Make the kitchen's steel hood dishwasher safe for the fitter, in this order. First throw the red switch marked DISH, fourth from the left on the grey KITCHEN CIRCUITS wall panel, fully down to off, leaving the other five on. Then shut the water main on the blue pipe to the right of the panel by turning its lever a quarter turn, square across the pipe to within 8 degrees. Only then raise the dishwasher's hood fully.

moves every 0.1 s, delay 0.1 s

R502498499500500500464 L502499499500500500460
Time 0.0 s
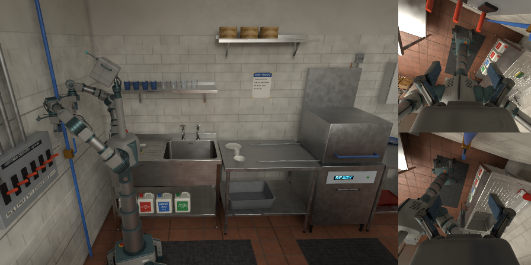C521 R254634717500600500467500594096e316617749 L270646620500600500467500595096e331612571

R501507498500501503500 L499503493500502502460
R500520497499503507500 L495511483499504506460
R499532497498505510500 L491517474498505509460
R499542497497507513500 L489520469498507511460
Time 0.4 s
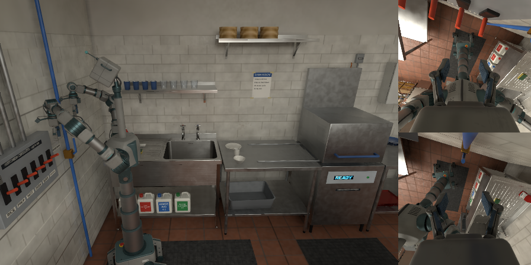C521 R253640717493600500470498595063e318619753 L268650616495600499471500596054e331613567

R498548496497508515500 L488521468498508512460
R497549496497508516500 L487521468498507512469e509508472
R497549496497508516500 L487521468498507511500e509509473
R498549497497508516500 L487521468498508511500e509511472
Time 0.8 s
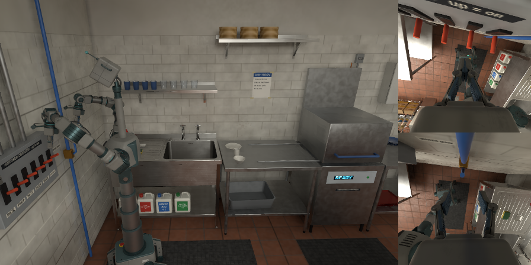C521 R251665715468595497483497599060e323636770 L261661600475597497484499599000e336617550

R498548497497508516500 L487521468498508512500
R497548496497507515500 L488522468498507512500
R498540496498506513500 L491523475499506509500
R499529497499505509500 L494525483499504506500
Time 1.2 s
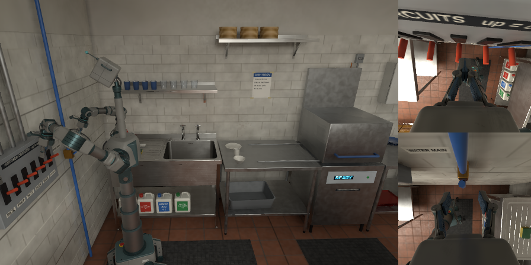C521 R250684713449586497493500600060e324651777 L256670589461592498494500600000e340622541

R501516498500503505500 L498525491e498508492
R502506499500501502500 L501525497e496505497
L502525499e494505498
L501525499e494507498
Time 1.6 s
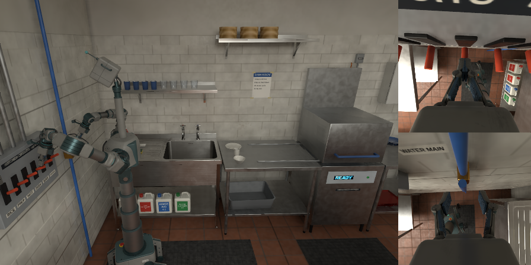C521 R249690713443582498497500600060e325656779 L255683586458591498497500600000e340627535

L501523499e493507499
L501521499e494506499
L502514499
hold
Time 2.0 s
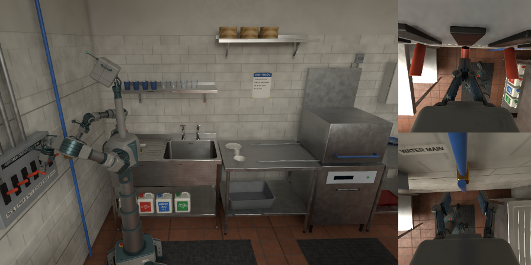C521 R249690713443582498497500600060e325656779 L255692586458591498497500600000e338629534

hold
hold
hold
hold
hold
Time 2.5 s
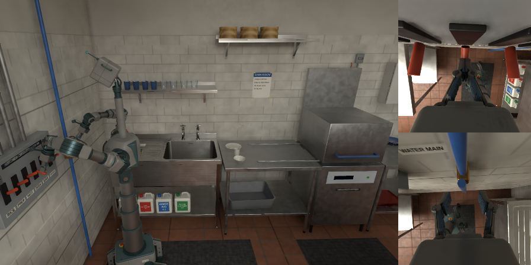C521 R249690713443582498497500600060e325656779 L255692586458591499497500600000e338629534

R502497499
hold
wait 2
R498506498500500500490 L507492499
R494514497 L516483500
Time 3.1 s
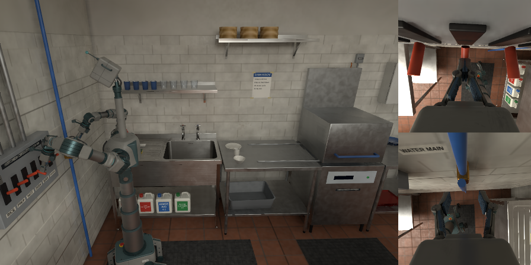C521 R250690713443582498497500600060e325656779 L255692586458591499497500600000e338629534

R492520497 L529478501
R492521497 L540478502500500500540
R494517497 L544481508500500500540e526489496
R496513498500500501460 L542484515500500500540e521486503
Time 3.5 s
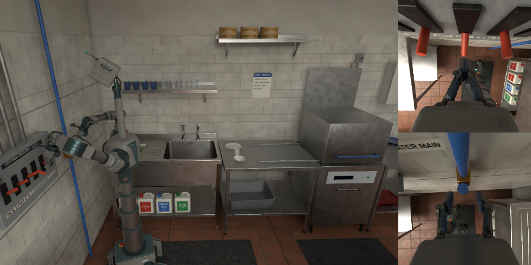C521 R245699712443582498497500600050e321658779 L266684586457590499497500600000e347627531

R497508499 L531488517500500499540
R498503500 L519491515500500499540
R499500500 L509495508500500499540
R500500499499500500500 L503498502500500499535
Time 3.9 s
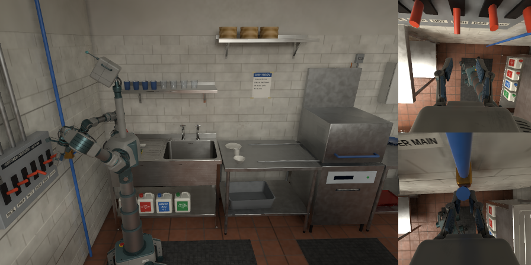C521 R244703711442582498497500600018e319660779 L279679594457590498497500600068e353621533

R499500503494500501500
R499500508489500501500
R499501513484501502500
R499502515482501503500
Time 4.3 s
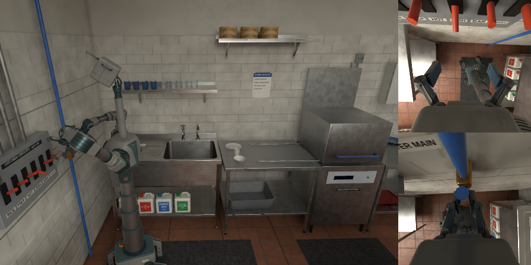C521 R244703713442581488496512599018e330655780 L280679594458591498497500600096e353621533

R499503516482502503500
R499504516482502503500
R499505516482502502500
R499506516483502502500 L500499500
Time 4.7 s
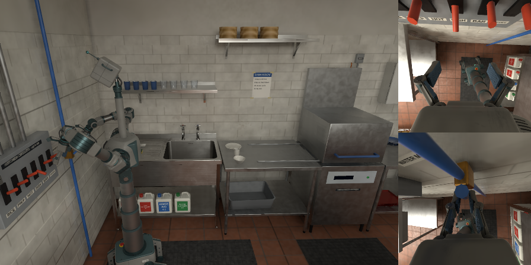C521 R244705719439571466496540592018e345656781 L280679594458591498497500600096e353621533

R499507515483503502500
R499508515483504502500
R499509514483503502500
R499510514483503502500
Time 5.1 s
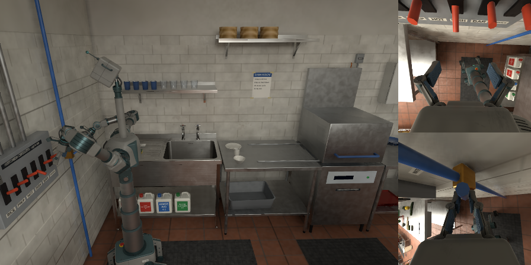C521 R243707724436559451496561579018e351663782 L280679594458591498497500600096e353621533

R499511513483504501500
R499511513483504501500
R499512512483504501500
R499513512482504501500
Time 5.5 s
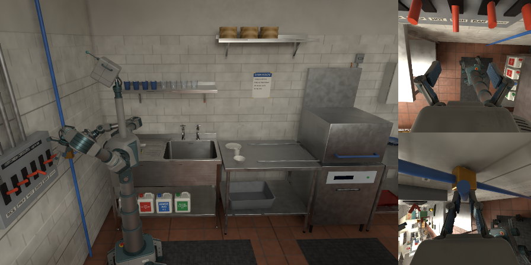C521 R243712729433540438497583556018e357684783 L280679593458591499497500600096e353621533

R499514511482504500500
R499514510483505500500e509541492
R499514509484505500500e508543489
R498515508483505499500
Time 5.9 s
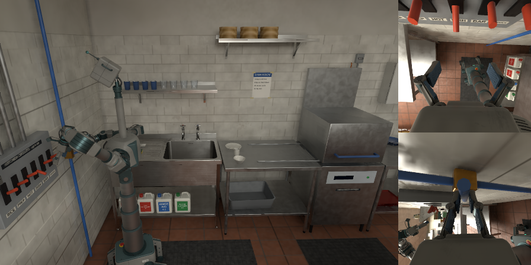C521 R243718731430520431497595530018e360705779 L280679593458591498497500600096e353622533

R498516508483505499500
R498516507484505499500
R498515507486505498500e505529485
R498513506489504498500e504526485
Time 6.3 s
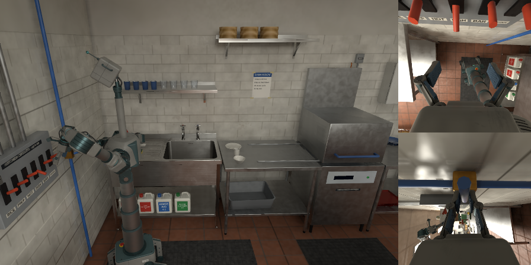C521 R243723732428503431498600506018e362717774 L280679593458591498497500600096e353621533

R498511506494503497500e503515491
Re502505497 L498499503500500500500
hold
hold
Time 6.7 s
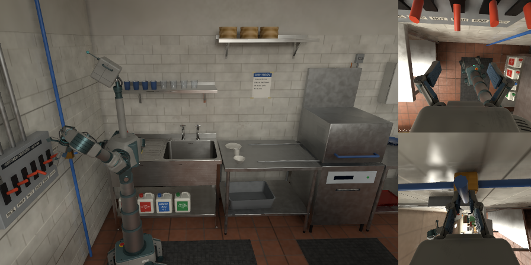C521 R243723732426496433498600497018e362724770 L280679592458591499497500600096e353622533

hold
hold
L497499505
L496498507
L495498507
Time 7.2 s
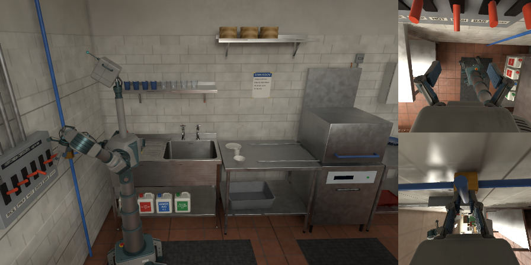C521 R243723732426496433498600497018e362724770 L280679593458591499497500600096e353621533

L496498506
hold
hold
hold
R499511508499501497540
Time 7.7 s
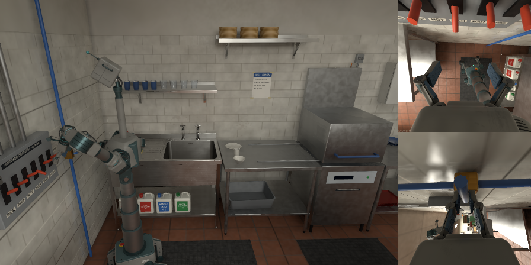C521 R243723732426496433498600497018e362724770 L280679594458591499497500600096e352621534

R502511510499501497540
R511511518499501497540
R522505524499501498537
R532502513500499496500
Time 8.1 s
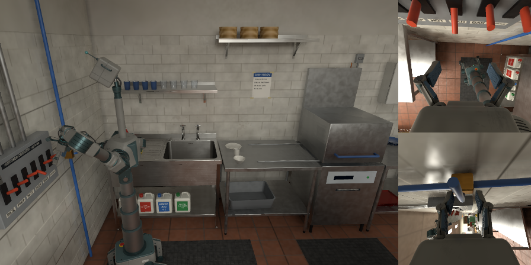C521 R247727738425498433500600496066e368724769 L278679595458591499497500600096e352621534

R536502497502497492500
R531503475503496488500
R525504457504496485500
R521506449505495484500 L501500496
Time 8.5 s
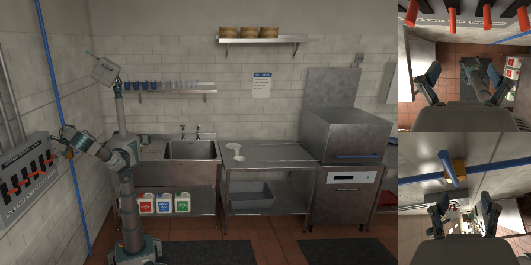C521 R260730730429513430518598501070e377711771 L279678595458591498497500600096e352621534

R520506451505495484500
R517505463503496487500
R512503475502497491500
R507501487
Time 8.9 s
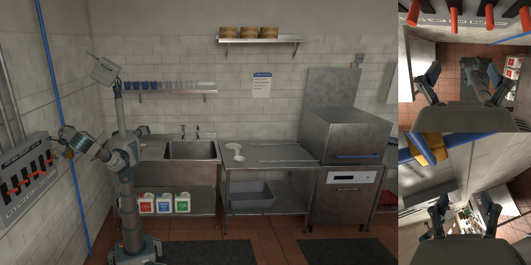C521 R266732714437529428535593507070e375697776 L279679594458591499497500600096e352621534

R503499496500499499500
R501498500500499500500
hold
hold
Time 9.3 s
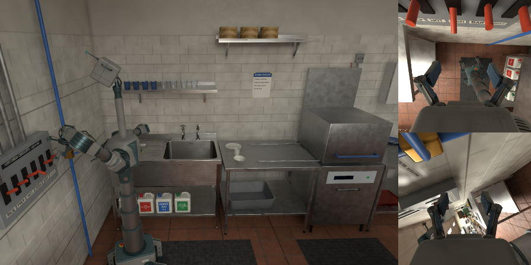C521 R267732712439531427537593508070e373693778 L279679595458591498497500600096e352621534

B497500498
R502499499 B493499496
B487499493
B482499489
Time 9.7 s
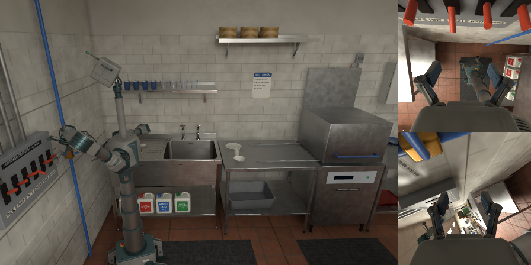C521 R269733713438531428537592508070e375693778 L280679596458591499497500600096e353621535

B477498486
B472497483
B467497480
B462498477
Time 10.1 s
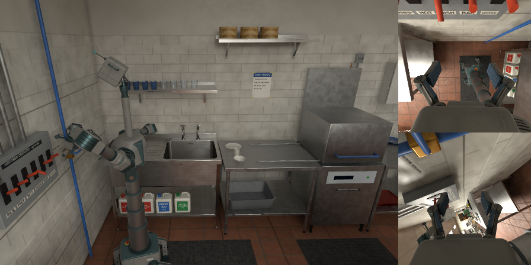C521 R283733722435531431537593506070e390693781 L288679605458591501502500600096e357621539

B457497475
B453497472
B450497470
B446497467
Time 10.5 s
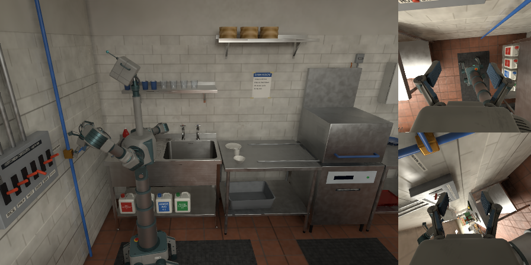C521 R311733738429531437538593503070e426693787 L305679620458591505511500599096e369621549

B442496465
B439496464
B436496462
B433496460
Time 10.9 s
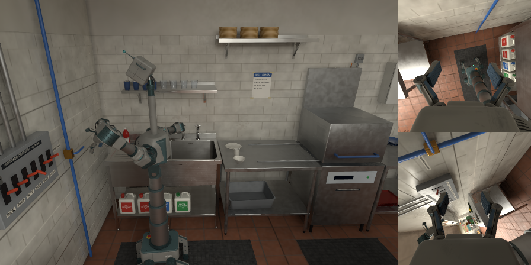C521 R347733753422531445538593498070e466693789 L328679637459591509522500597096e383621558

B432496459
B430496458
B428496457
B427496457
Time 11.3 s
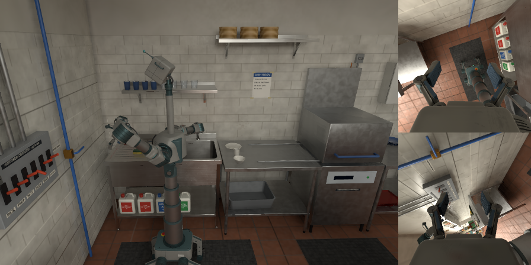C521 R390733765416531456537593493070e512693785 L356679652461591514535500594096e401621567

B427496456
B427496456
B427496456
R500498498 B427496457
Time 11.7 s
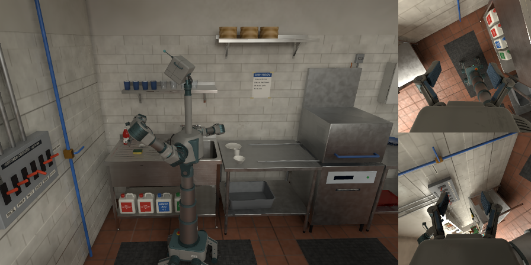C521 R430733771411531466536593489070e548693779 L383679663462591519546500589096e415621573

B428496457
B430496458
B431496459
B433496460
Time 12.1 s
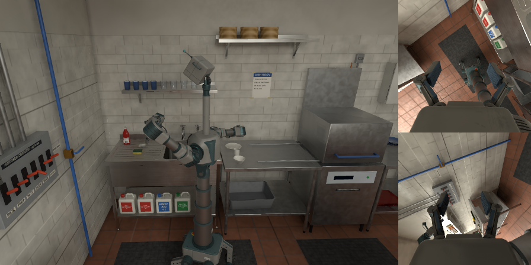C521 R481733772407531479534593484070e605693760 L419679672466591524558500581096e440621578

B436497461
B439497463
B441496465
B445496467
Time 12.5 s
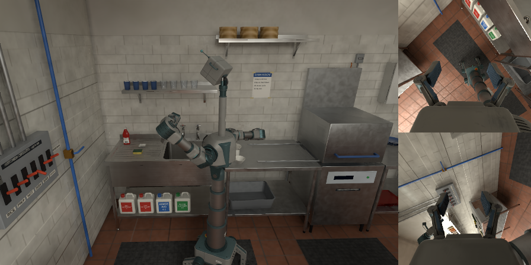C521 R516733768405531489532593481070e633693746 L444679675468591528566500575096e453621580

B449497469
B453497472
B457497474
B461497477
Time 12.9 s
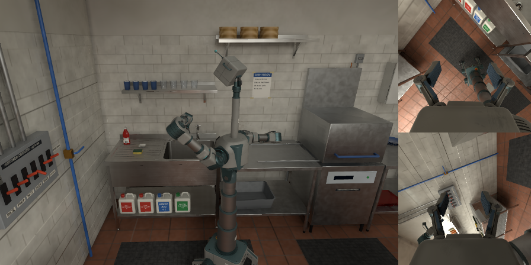C521 R550732761405531499530593477070e669693724 L469679676471591531573500568096e471621580

B466497480
B471498483
B476498485
B481498488
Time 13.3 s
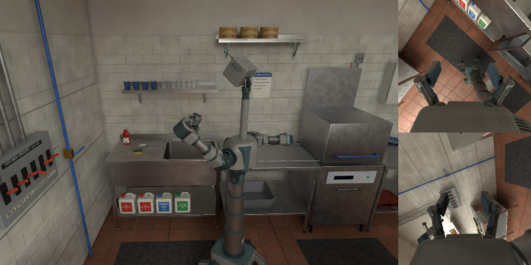C521 R569733756405531504529593476070e685693712 L483678675473591532577500564096e479621579

B487499492
B492500495
B496500498
B498498498
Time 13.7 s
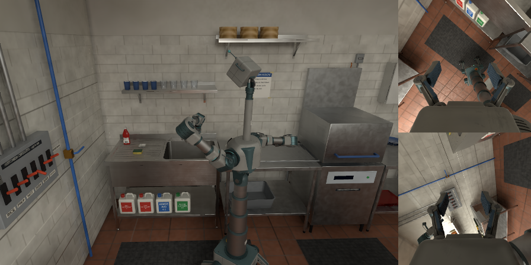C521 R574733754405531506528593475070e690693709 L487679675473591533578500562096e482621579

B497494496
B494489493
B491484490
B488479486
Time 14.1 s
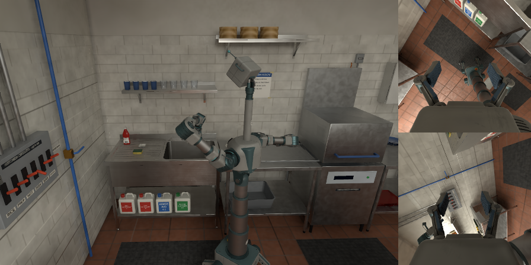C521 R578732755405531507529593475070e693693708 L490679677475591534579499561096e484621582

B485475483
B482472481
B480468478
B478465475
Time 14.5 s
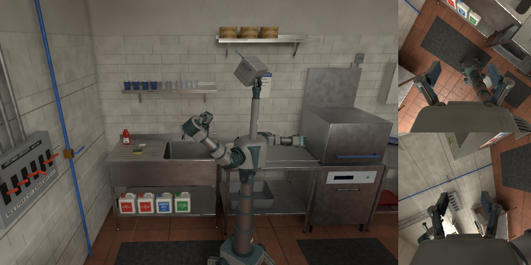C521 R601732761406531513527593473070e713694707 L508679689477591535583500556096e496621596

B475461473
B472458470
B471455468
B469452466
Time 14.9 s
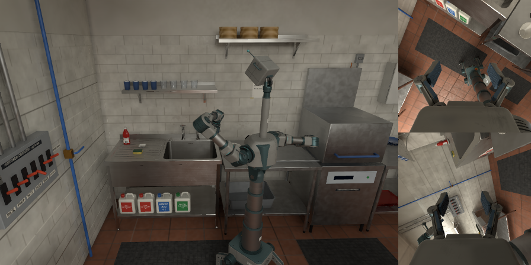C521 R632732767407531522524593471070e739693702 L533679703480591537588500548096e513621611

B467448464
B465446462
B464445461
B463443460
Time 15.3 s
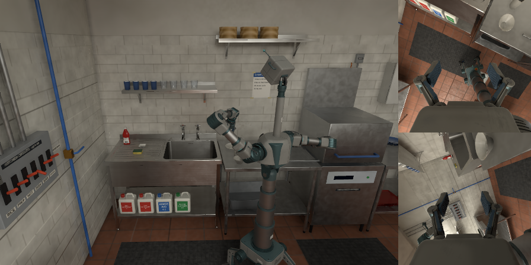C521 R673733770410531532521593468070e772693694 L567679719484591539593500538096e536621629

B462441459
B461440458
B460440457
B460439457
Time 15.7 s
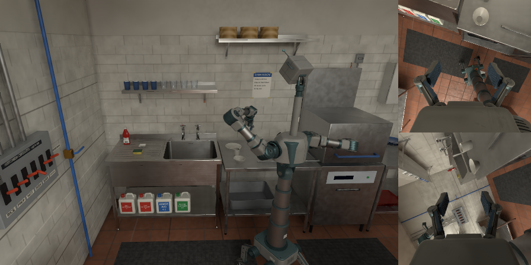C521 R713733769415531542517593466070e798693684 L602679730488591540596500527096e557621642

B460438457
B460438457
B460439457
B460440457
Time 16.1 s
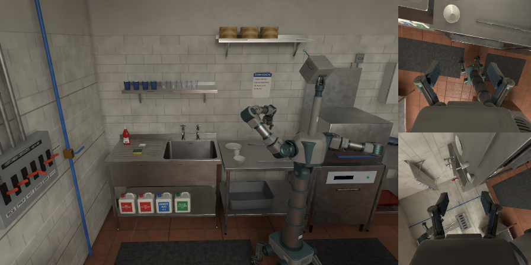C521 R760733762421531553512593464070e832693666 L645679737494591542599500514096e588621656

B461441458
B462443460
B463444461
B465446462
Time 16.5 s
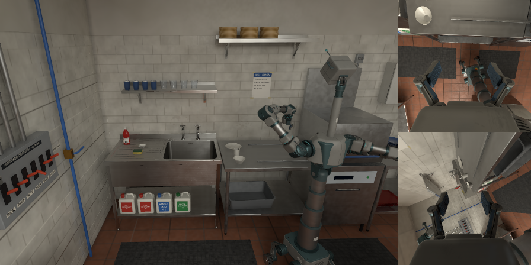C521 R808733746429531563507593463070e870693638 L691679739500591542600500500096e627621667

B467448463
B468450465
B470453467
B472457469
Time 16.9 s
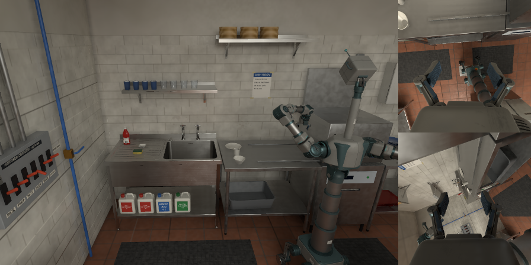C521 R839733733436531570503593462070e888693622 L722679736504591542600500490096e648621671

B474460472
B476463474
B479467477
B482471480
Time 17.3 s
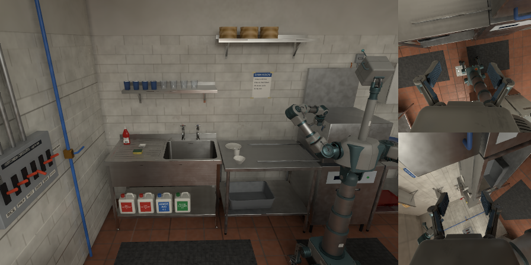C521 R868733716442531576500593462070e908693599 L751679731508591541598500481096e674622672

B484474482
B487478485
B490483488
B492488491
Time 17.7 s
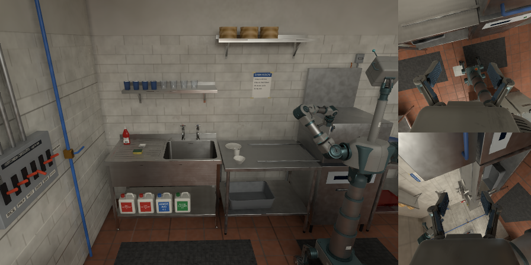C521 R882733707446531578498593462070e917693588 L766679727510591541597500477096e686622672

B495492494
hold
hold
hold
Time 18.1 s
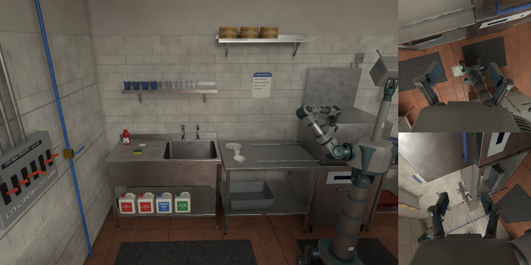C521 R885733705447531579497593462070e919693585 L769679726510591541597500475096e689622672

hold
hold
hold
hold
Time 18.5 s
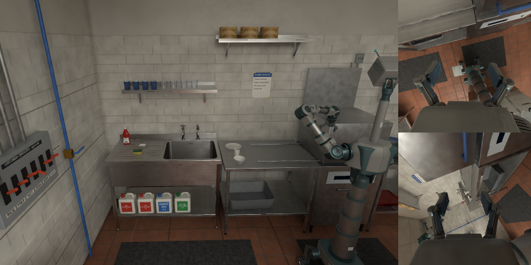C521 R884732705447531579498593462070e918693585 L768679726510591541597500475096e690621673

hold
hold
hold
R499502511498500500500
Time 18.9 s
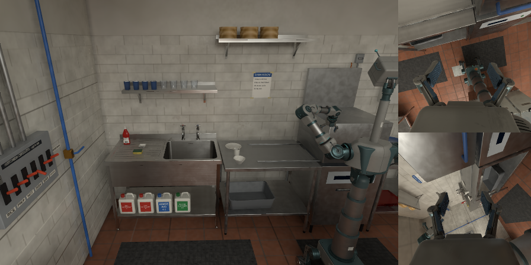C521 R885733705447531579498593462070e918693585 L769679727510591541597500475096e690621673

R500507526496499500500
R501511538493498500500
R502513546492498500500
R502514549492499499500
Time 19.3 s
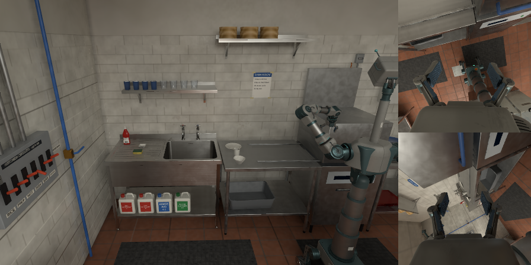C521 R885737718445537575498589455070e928691599 L769679726510591541597500475096e690621673

R501514549492499499500
R500514548491499500500
R501513548491499500500
R501513547492499499500
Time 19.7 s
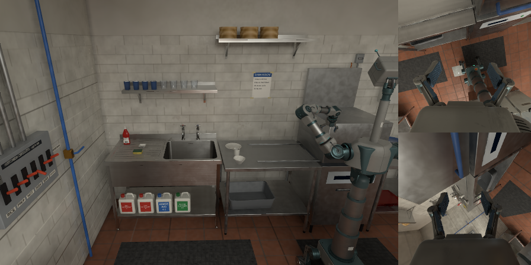C521 R886745743443547567500582442070e938686636 L769679727510591541597500475096e690621673

R501513548492499499500
R501515548491499500500
R502516547492499500500
R501516542494499499500e485509551
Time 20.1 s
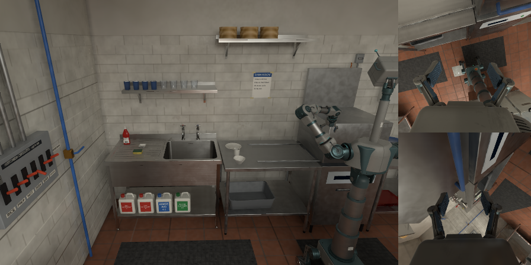C521 R887752765441555559501574433070e935686662 L769679727510591541597500475096e690621672

R500518536495499499500e485515540
R500521530e485520532
R500520526e485523527
R500518520e486521522
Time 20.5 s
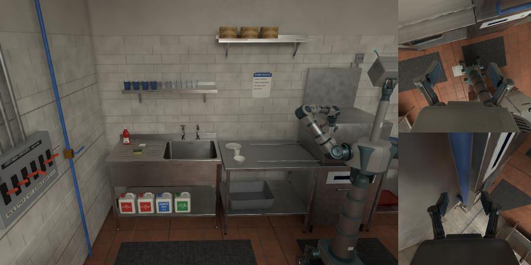C521 R886762779440558555503571429070e928694677 L769679727510591541597500475096e690621672

R500515515500501499460e488519516
R500509509501501499460e492514509
R500504503501501499460e496509504
R500499500500501500460
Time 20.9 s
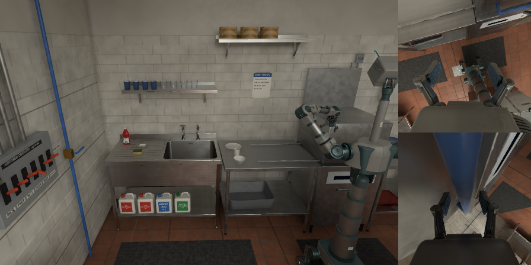C521 R886767784440558556503571429054e925699681 L769679727510591541597500475096e690621672

R499496498500500500460
R499485499500500500471
R499470499e505492493
R499453499e507487491
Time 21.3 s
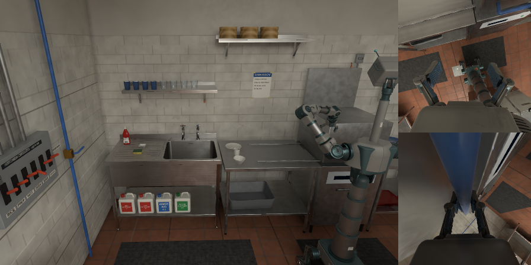C521 R886765784441559555503570429023e925699681 L769679727510591541597500475096e690621672

R499443499
R499435498
R499435499
R499438499
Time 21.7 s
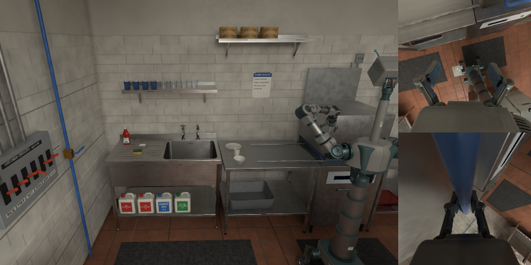C521 R887743784441560555503569428023e929692677 L769679727510591541597500475096e689621672

R499440498
R499440498
R499440498e501485500
R499440498e500486502
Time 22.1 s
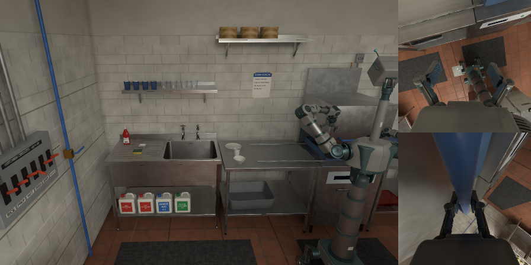C521 R887718784442560555504569428023e931683674 L769679727510591541597500475096e689621672

R498440498e497486504
R498440498e497487506
R498440498e496486506
R498439497
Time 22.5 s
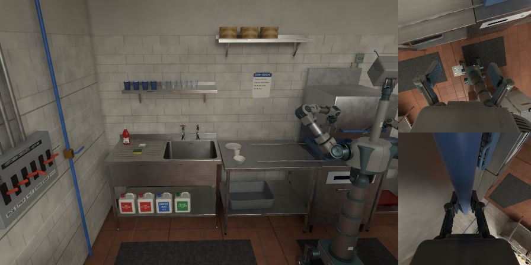C521 R887698784442560555504569428023e930679675 L769679727510591541597500475096e689621672

R498441497
R498445497502500502500
R498452497
R498463497
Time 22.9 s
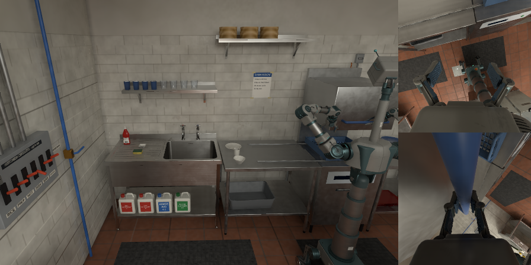C521 R887677785442560555504569428023e928672678 L769679727510591541597500475096e689621672

R498473497
R498481497
R498483497
R498487497
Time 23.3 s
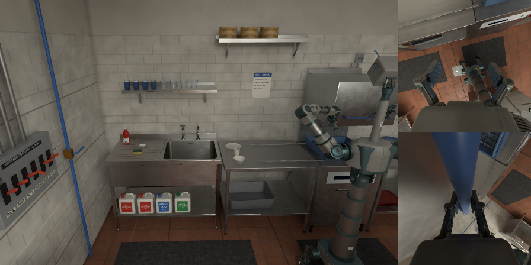C521 R887668785441559555503570429023e926669681 L769679727510591541597500475096e689621672

hold
hold
R498495497502500501540
R500494495501500501540
R507491488500500501540
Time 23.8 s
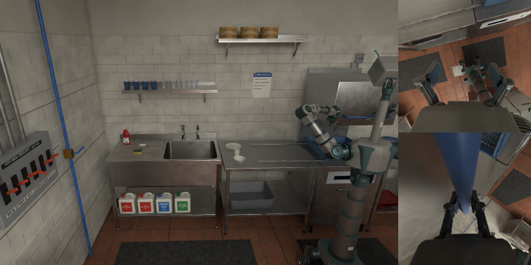C521 R887666785441558556503571430029e926668681 L769679727510591541597500475096e689621672

R516486482500500501540e505496490
R524478476500500500535
R527473472
R523477475
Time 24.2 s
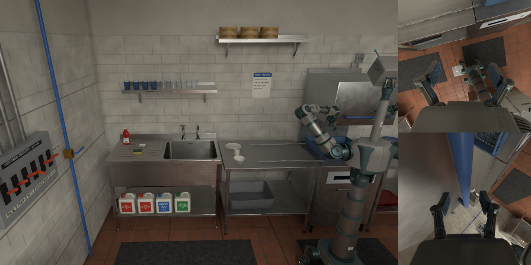C521 R895658776441558557502571430072e929667675 L769679727510591541597500475096e690621672

R515483482
R506492491
R500497497
hold
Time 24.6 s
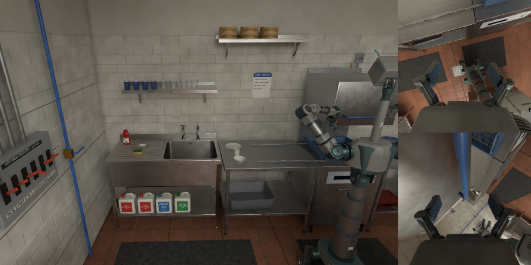C521 R901652770441558557502571430096e929666673 L769679726510591541597500475096e690621672

hold
hold
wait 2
R498497498
hold
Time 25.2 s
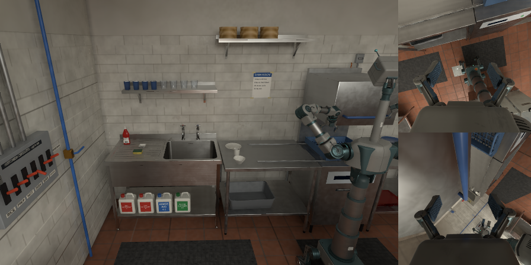C521 R901653770441558556502571430096e929666673 L769679727510591541597500475096e689621672

hold
hold
hold
hold
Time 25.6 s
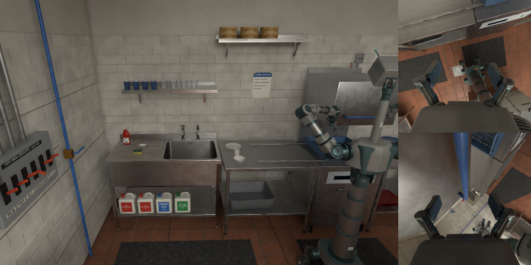C521 R901652770441558556502571430096e929666673 L769679727510591541597500475096e689621672

hold
hold
hold
hold
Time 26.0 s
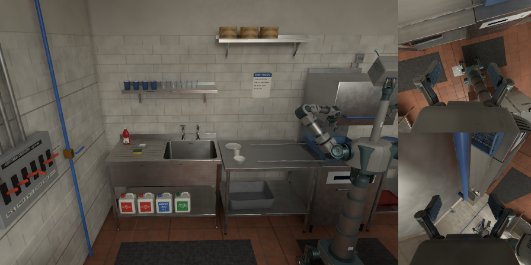C521 R901652770441558556502571430096e929666673 L769679727510591541597500475096e689621672

done
